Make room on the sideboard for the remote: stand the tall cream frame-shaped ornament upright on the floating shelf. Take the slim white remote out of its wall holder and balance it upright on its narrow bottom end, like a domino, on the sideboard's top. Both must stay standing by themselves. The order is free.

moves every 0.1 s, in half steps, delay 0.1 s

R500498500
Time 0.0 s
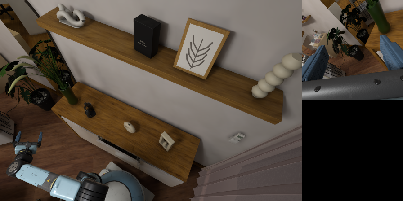C557 R329744342473526593589543514094e448698257

R505498507
R510500519498500498500
R521502537497500495500
R527506555495502493500
R536508571492502490500
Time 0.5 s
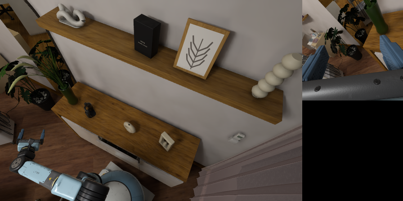C557 R332745348474528592590541513094e449699257

R541510584490502490500
R550510594490502490500
R551512599490502488500
R551510599490500488500
R551512599490500488500
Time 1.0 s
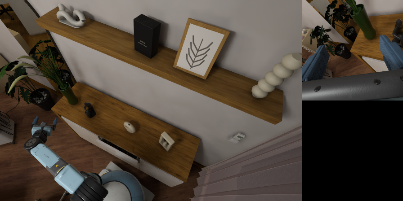C557 R344748371478539590594532509094e446697258

R551510599490502490500e472486527
R549512598490502490500
R551510599490500490500
R551510599490500490500
R555512598490502490500
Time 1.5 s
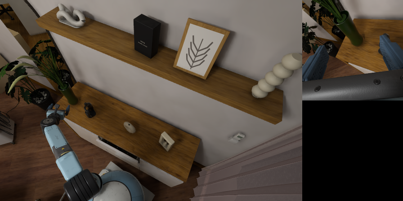C557 R357751397483549585597524506094e438694265

R556514594490502490500
R562514591490502490500
R570514586490504490500
R577518580490508490500e463492549
R585520573491510492500
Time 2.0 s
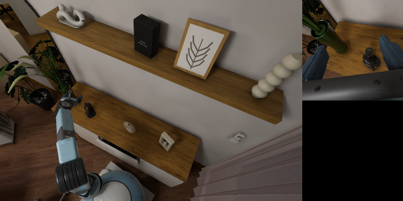C557 R374756422490559580599515501094e426690277

R591522562491512492500
R602524550493514492500
R607526535495518493500e450496522
R612526522497520495500e452496514
R613528506497522495500e457496509
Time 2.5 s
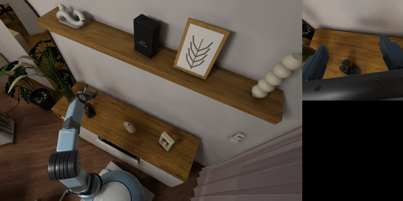C557 R399763435504564577599508488094e417689286

R616530494499524496500e462498504
R610530480501526496500e455498499
R611528470501526496500e447498497
R609528460501528496500e433498498
R606526453503528497500e428500501
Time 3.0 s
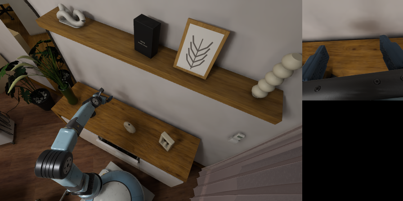C557 R428771431522564574594505467094e406688287

R601526448505526497500
R598524443505526497500
R598526441505526495500
R599526439503524495500
R595526436503522495500
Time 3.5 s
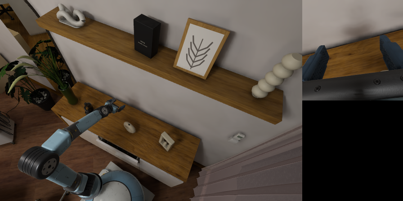C557 R455778417541560569584504446094e389689289

R596524434505520495500
R591526436505518495500
R592526434505518495497
R588526431506516493500e478514555
R586526430506516493496e490514557
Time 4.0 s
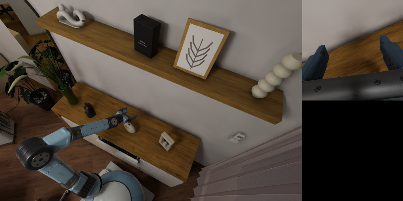C557 R479786400555555563574504433094e379692299

R587526426506514493500e504514560
R585526428506512493500e513514562
R583526428506510493500
R577524428504508493500
R572522429504506493500
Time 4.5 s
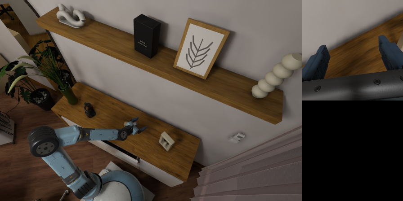C557 R501793381565548560567503426090e381695314

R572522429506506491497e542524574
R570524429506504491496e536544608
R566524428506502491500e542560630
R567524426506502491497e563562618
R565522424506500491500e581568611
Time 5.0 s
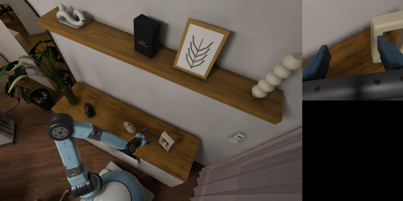C557 R519800363570539560564502423084e392704337

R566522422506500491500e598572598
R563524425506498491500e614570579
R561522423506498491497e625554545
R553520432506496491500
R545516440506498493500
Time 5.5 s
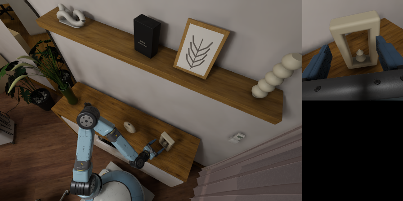C557 R536806343572530562565501424081e419720359

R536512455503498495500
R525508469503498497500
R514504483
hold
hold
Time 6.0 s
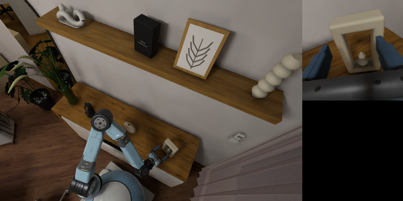C557 R543809334572526564567500425081e439725358

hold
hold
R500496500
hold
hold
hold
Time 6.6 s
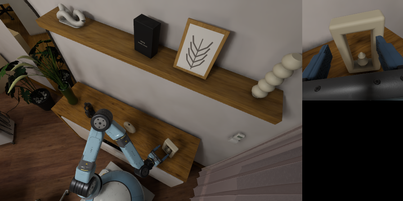C557 R543809334572526564567500425081e438725358

R507506497503500497495
R513516495505500495488
R525528489508502491500
R530538484511502488486
R539552480514502484500
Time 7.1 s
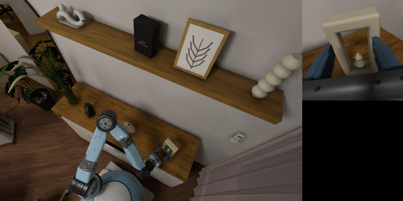C557 R546813332574520565566500425065e445729359

R545558479514502481488
R554558487514502483500
R557548500513502486500
R555530518508500491500
R549514531503500495500
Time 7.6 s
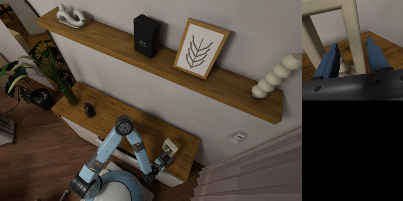C557 R559827330576501565565500424049e470749360

R544502536
R540502533e499504504
R531500525
R521498517
R510498510
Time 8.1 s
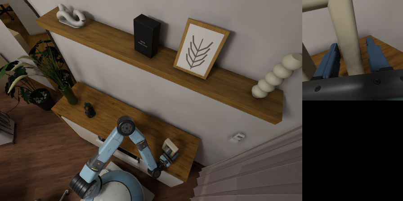C557 R570829338576500565565500424049e472753361

hold
R500498500
R498498500500500500460
R500498500500500500460
R500498500500500500460
R500498500500500500460
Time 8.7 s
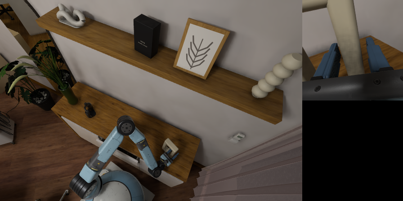C557 R570829339576500565565500424045e472753361

R500498500500500500464
hold
R500496500
R500486500
R500470500
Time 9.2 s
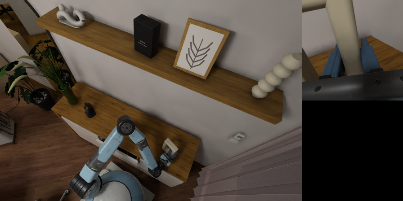C557 R570829338576500565565500424031e472753361

R500456500
R500450500
R500464500503500503500
hold
hold
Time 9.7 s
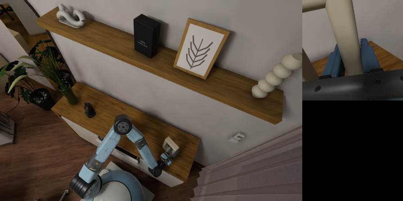C557 R570820339576500565565500424031e467747360

hold
R500482500
R500464500
R496442501e470456486
R493426503e459442481
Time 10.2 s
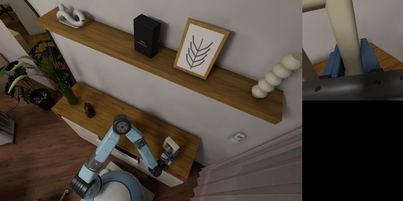C557 R570817339576500565565500424031e465745360

R486404507e441428477
R481392510e426422472
R476386515e417418468
R474384517500500498500e412420463
R469384520e407422458
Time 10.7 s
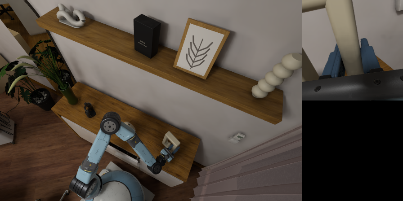C557 R566794341576500565565500424031e449727354

R465386519e404426451
R465388521e401430444
R464388523
R464388523
R462388523
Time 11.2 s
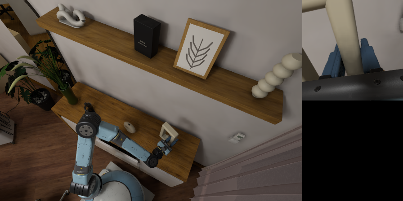C557 R558765346576500565565499424031e423708341

R465390521500498500500e414462443
R465392521e420482471
R466392524
R464388523502500498500
R465388521
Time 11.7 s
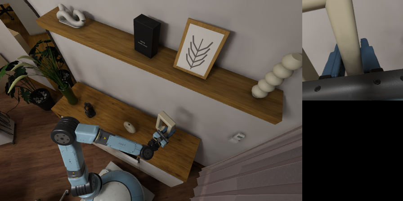C557 R548737353575501566566498425031e400699329

R462390523500500498500
R462390525
R460390524500498498500
R458390526
R457392528502496500500
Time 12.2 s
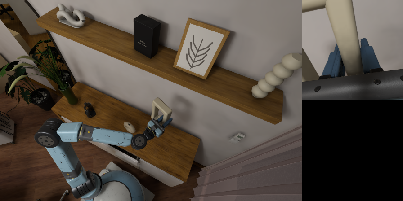C557 R538708359575500566566497425031e384699326

R453394531502496500500
R451396530502496500500
R446400534502494498500
R444402533502494498500e472510508
R440404534500494500500
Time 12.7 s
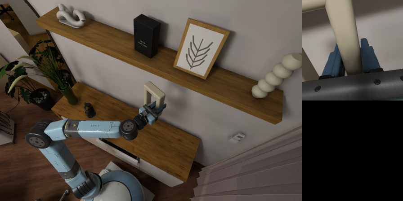C557 R526682367573500569569497427031e374701326

R437404538500492500500
R437406538502492500500
R434410541502490500500
R430414542502490500500
R428416540502490500500
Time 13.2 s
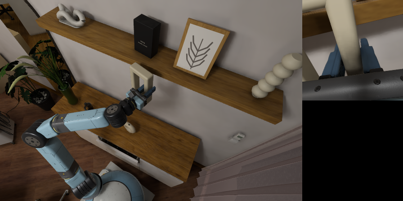C557 R508658377568500574574496432031e368703327

R423418545502488500500
R423420545504488501500
R423424545504488501500
R419428546502486500500
R416430548502484502500
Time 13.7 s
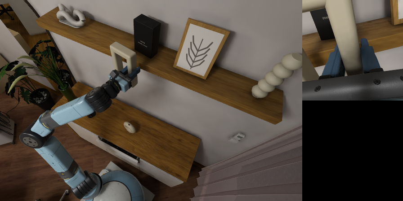C557 R488637389560499580580497440031e366704327

R414432547502484502500
R412436551502484502500
R410440550502484500500e506498501
R412442549504484501500
R414446549503484503500
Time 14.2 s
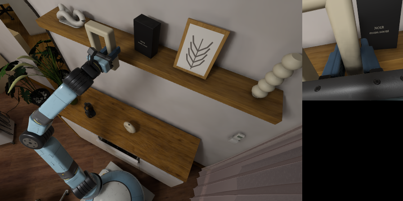C557 R465621402549500587587498451031e367703325

R424452541502486502500
R437460536502488502500
R454470525502490500500
R470480516502492500500
R487486505
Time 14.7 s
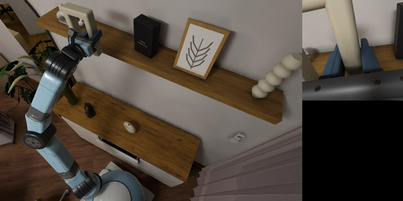C557 R446611413538500592592500462031e370702325

hold
hold
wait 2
R502498498500500502500
R502498500
R507498508
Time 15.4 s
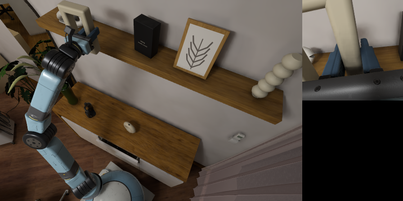C557 R444609414536500593593499464031e371701325

R512498519
R521500535
R527502549502500502500
R536506563
R542508574500500502500
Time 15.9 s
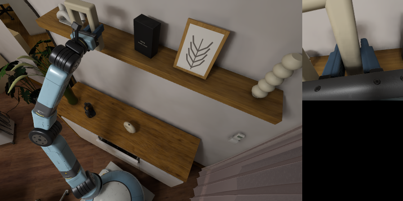C557 R449610422537500593593500463031e377702328

R546508581
R547508579
R540510570e575512532
R534512560e560512525
R522514541
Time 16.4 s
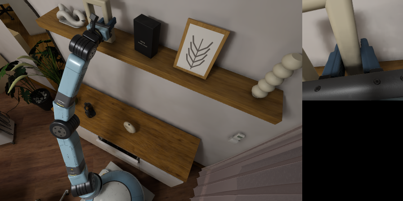C557 R460614443537500593593500463031e396705339

R515518526
R504514509
R503512503
hold
R502510502
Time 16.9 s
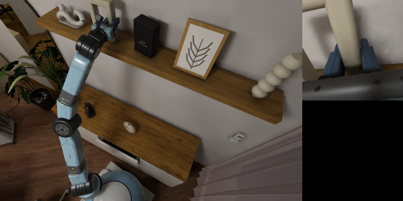C557 R462617447536500593593500464031e398706342

hold
hold
R502506502
R502504502
R502500502500500502500
R502500502500500502521
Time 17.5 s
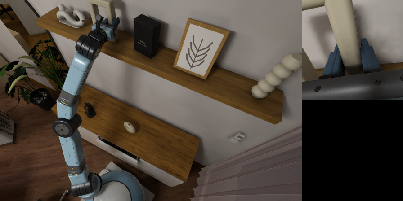C557 R462618447537500593593500463031e398706342

hold
hold
R502498500500500500500
hold
hold
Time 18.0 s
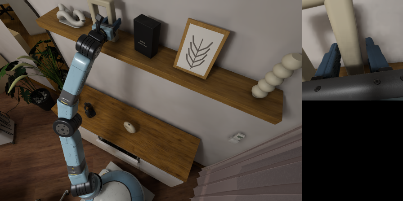C557 R462618448537501593593500463051e399707342

R497498493
R494498480
R486494462
R479494442
R473496427e421486459
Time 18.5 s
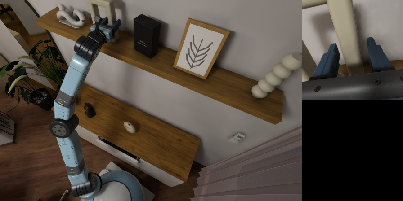C557 R461618444536501593593500464052e393705340

R469496414e415488455
R471498406
R482506394493502503500
R500520392489502504500
R528534398483502505500
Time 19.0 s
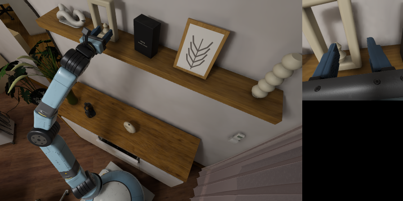C557 R453618421537502593593500463052e373702327

R552546411478502506500
R573554426474504507500
R581558435472504506500
R586562443472502508500
R586562443472502508500
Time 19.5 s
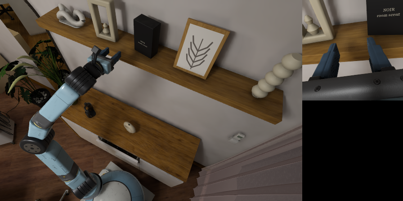C557 R467631399538521590592497461052e373698318

R586560443474502507500
R583560444474502507500
R587562445476504507500
R587562447478504508500
R586562451480504506500
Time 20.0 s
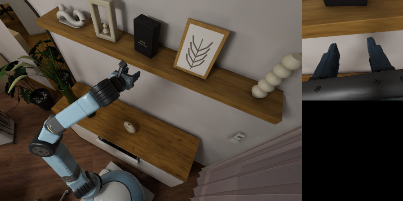C557 R489648384538544581592494461052e387694313

R588560451482504506500
R587562455485504505500
R589562456487504505500e552498497
R591562458489506504500
R592562460489506504500
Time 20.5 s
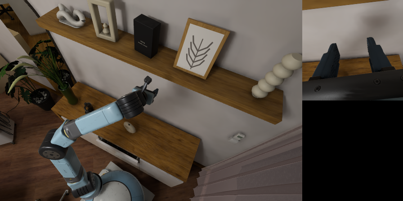C557 R512665372537558573591493459052e400692310

R590562462491506502500
R591562466493506503500
R591562468496508501500
R595564469498508502500
R592564472500508500500
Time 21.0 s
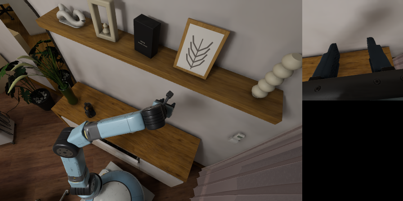C557 R536682362540563566589492454052e414694313

R593564475500508498497
R592564479502508498500
R594564479505510497500e560526535
R596562481507510495500
R593562487507510495500
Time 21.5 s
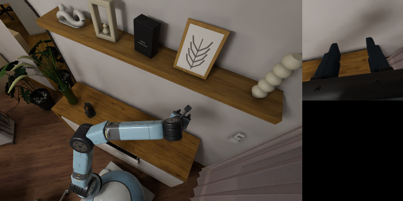C557 R561699355545562564585493448049e430699321

R595564485509512494500
R594564489512512492500
R596562492512512492500
R596562492514512491497
R595564494515512489497
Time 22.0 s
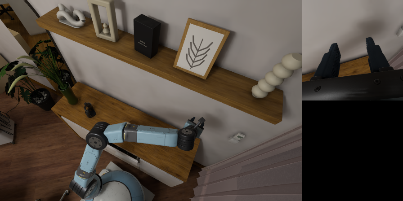C557 R586716352554554565579493439049e446707327

R593562493515512489500
R595562496515512489500
R595562494515512489500
R595564494515510489500
R593562493515510487500
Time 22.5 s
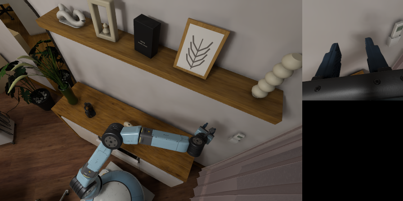C557 R611733351565539565572495431046e463718330

R593562493515512487500
R593562495515512489500e572566507
R595562494513512488500
R595562494513510486497
R593562493513510486500
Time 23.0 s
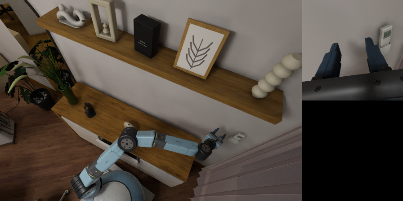C557 R636750349575524562564497423046e482734331

R593562493513512486500
R589560494513512486500
R585556494513510486500
R573548493511508488500
R558538496508506490500
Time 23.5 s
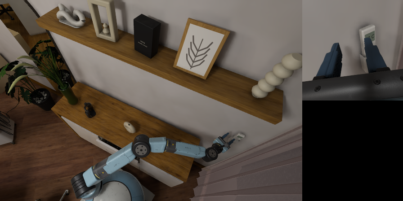C557 R660767347582508556556499417043e501756326

R541526499506504493500
R527516498503504495500
R511504498
hold
hold
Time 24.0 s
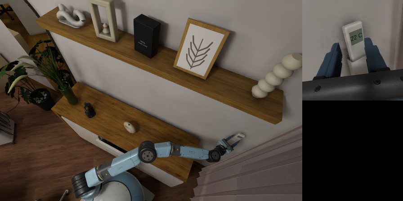C557 R670774346585501553553499415043e509768321

hold
R509498506502498498500
R518502512503498497500
R527506516503496495500
R530504521505496495500
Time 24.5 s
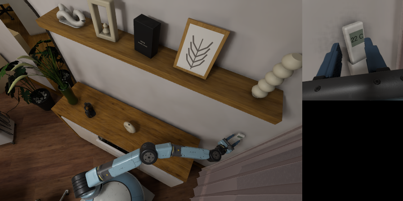C557 R673774348584499554554500416043e511771320

R529504518505496497500
R519500516503498497500
R512498511
R508498510
hold
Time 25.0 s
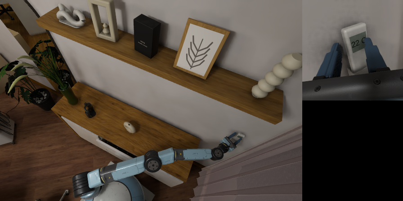C557 R678775352583495555555500417043e519785310

hold
hold
R504498501
R507500497
R509500498
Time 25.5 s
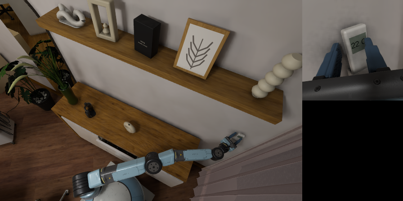C557 R679775352583495556556500417043e520787307

R507498497500502500500
R504498499500504500500
R504498499500504500497
R504496499500508500500
R505496497500512500494
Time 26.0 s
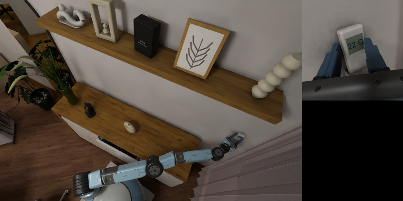C557 R680775351584496554554500416043e522792302

R497494503500516502500
R499500496499520504500
R496500499498522502497
R497500497498524502495
R497498497499526504500
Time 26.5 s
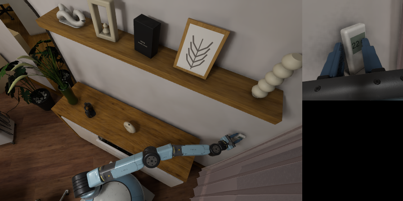C557 R680775351592497540540500408033e516782316

R497498497499528504497
R496498499500528502500
R496498499502528500497
R496498499502530498500
R496498499503530497497
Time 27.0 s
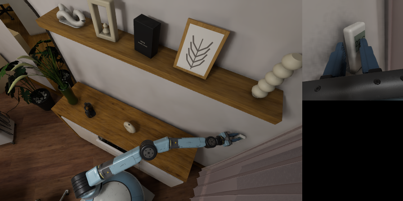C557 R679775351599499516516501401028e511780327

R496498501503526497500
R498498500503524497500
R498498500503522497500
R498498502503518497500
R498498502502512498500
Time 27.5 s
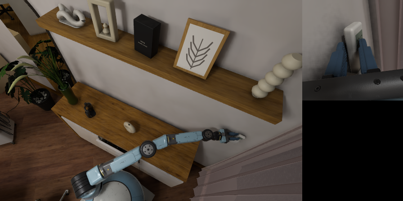C557 R678775351600496494494504400025e511788332

R498498500500508498500
hold
hold
hold
R500498502500500500496
R499498504
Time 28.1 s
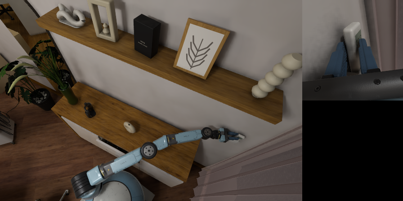C557 R678775351599495489489504401025e513791330

R501498504
R501498504
hold
hold
hold
R500498502500500500490
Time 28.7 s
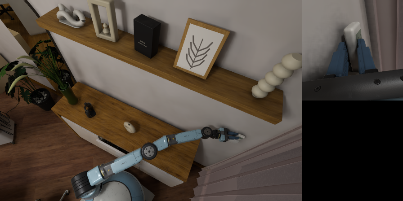C557 R678775352599495489489504401021e513791328

R500498502500498500490
R500498502500498500490
hold
R500496500
R500494500
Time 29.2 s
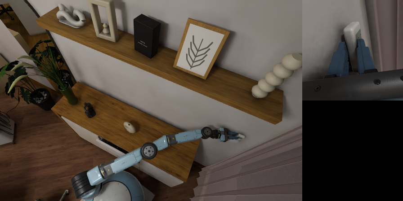C557 R678775352599495489489504401020e513791329

R500490502
R498486502
R498480502500500498500
R495472503
R493464503499498494500
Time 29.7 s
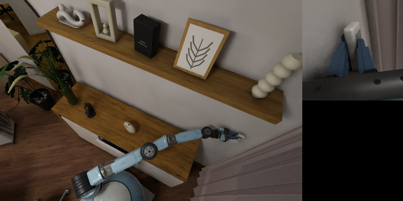C557 R677775352599496488489504401020e513790329

R493460503
R498472502501500494500
R496470501501500494500
R498478502
R498478502501500496500
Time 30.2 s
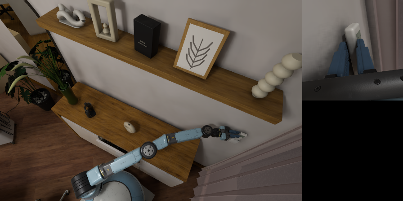C557 R676767352599492489489504401018e512788329

R500484502501500496490
R498488502
R500490502
hold
hold
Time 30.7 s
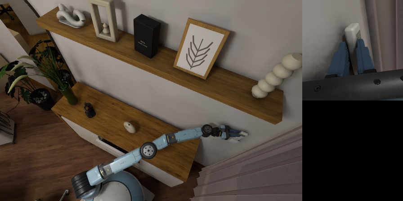C557 R676764352599490488489504401018e512787329

hold
R500498500
hold
hold
R500490502
R498482502500498498500
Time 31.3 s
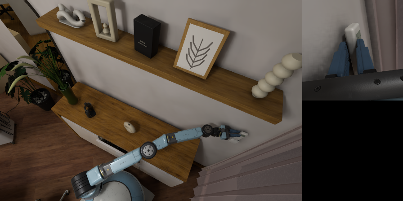C557 R676764352599490489489504401018e512787329

R496472499501498494500
R496470501
R498470502501500496500
R496470499499500494500
R487474493499498496500
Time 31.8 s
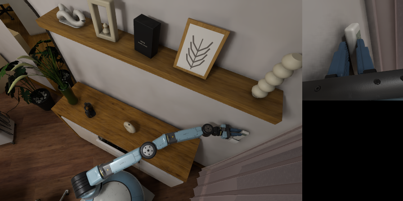C557 R675758353599488489489504401018e512785328

R476476487500496498500
R461482482502494502500
R453494470501492506500
R445512468499488512500
R443538461499486522500e431406538
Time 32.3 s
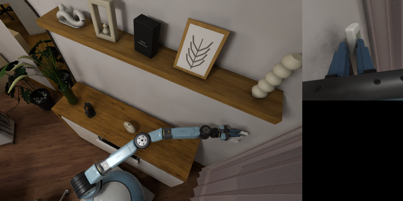C557 R667754349599488494495504400018e500778346

R438560466498482528500
R430568475498476530500
R422572483497472526500
R414566482496470520500
R406562488496468511500
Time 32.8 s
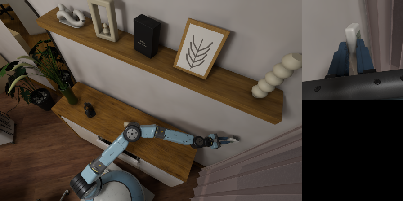C557 R650769341599509513512503401018e483753351

R403556486497468505500e458460505
R402550491498468498500
R400544491501468494500
R398540497504466491500
R397536494505466487500
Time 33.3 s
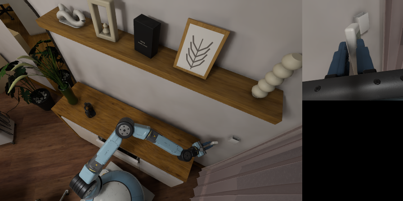C557 R624784339591512540540502408018e472744354

R396536498505468485500
R398538499508468483500
R406546500509470486500
R416558499508474490500
R430568504506480491500e526530503
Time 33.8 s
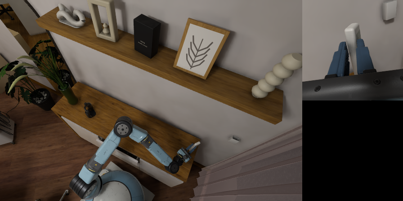C557 R596796339576498564564501424018e470743354

R446576505504486493500
R462576504503492497500
R477570503502496498500
R485554503
R493538503
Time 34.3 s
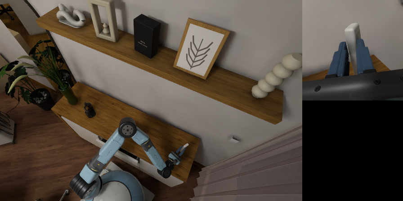C557 R582815340568492572573500431018e476752357

R498520502
hold
hold
R500506500
R500518500
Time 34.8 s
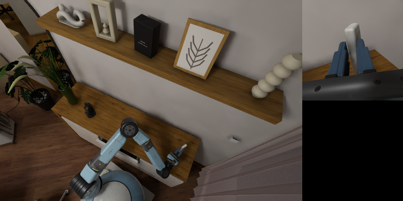C557 R581820341568492573573500431018e477756358

R500526500
R502526502
R502522502
R500516500
R500508498e507504495
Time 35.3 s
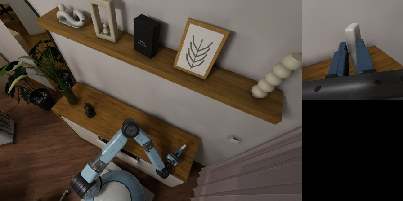C557 R581826341568492573573500432018e480761359

R500504500
R500502500498500500500
hold
hold
R500500500
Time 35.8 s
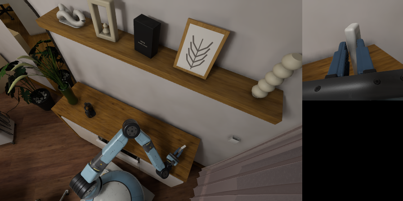C557 R581828341568492573573500432018e480761359

R500500500500500500540
R500500500500500500540
R500498500500500500540
R500498500500500500540
R500498500500500500532
hold
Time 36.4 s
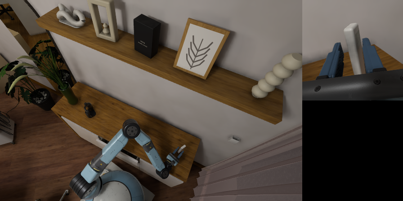C557 R581828341568492573573500432041e480761359

hold
hold
R500498498
R493496492
R485496483
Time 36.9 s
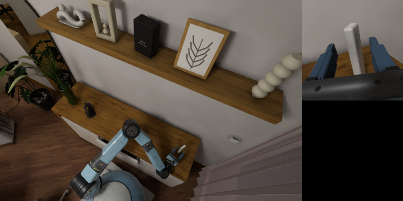C557 R581828341568492573573500432059e481762359

R473494472
R465490462498500502509
R457476454495500505500
R453464451492500507522e484460488
R459450454488498510500
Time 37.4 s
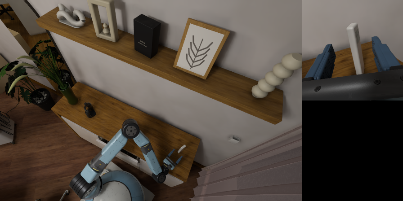C557 R572825332569495573573500431072e480759358

R467440462485498513513
R475442472487500514500
R480452479489500512504
R487464485492500509500
R491476492493500505500
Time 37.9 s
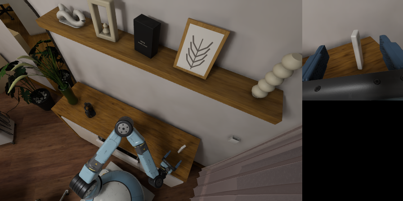C557 R565812324568510573573500432093e471746356

R497488495
hold
R500498500
hold
hold
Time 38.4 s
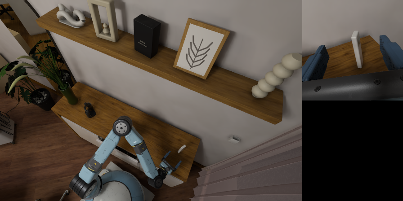C557 R564809323568513572573499432093e468743356

hold
hold
hold
hold
hold
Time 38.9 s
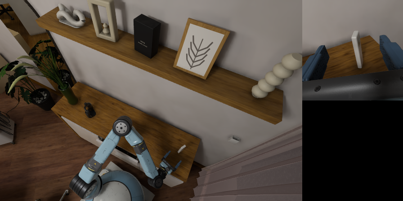C557 R564809323568513572573499432093e468743356

hold
hold
hold
hold
hold
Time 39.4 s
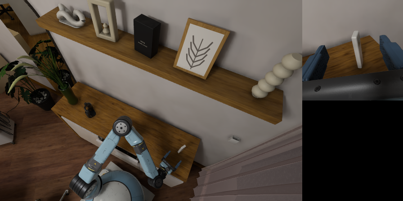C557 R564809323568513572573499432093e468743356

done
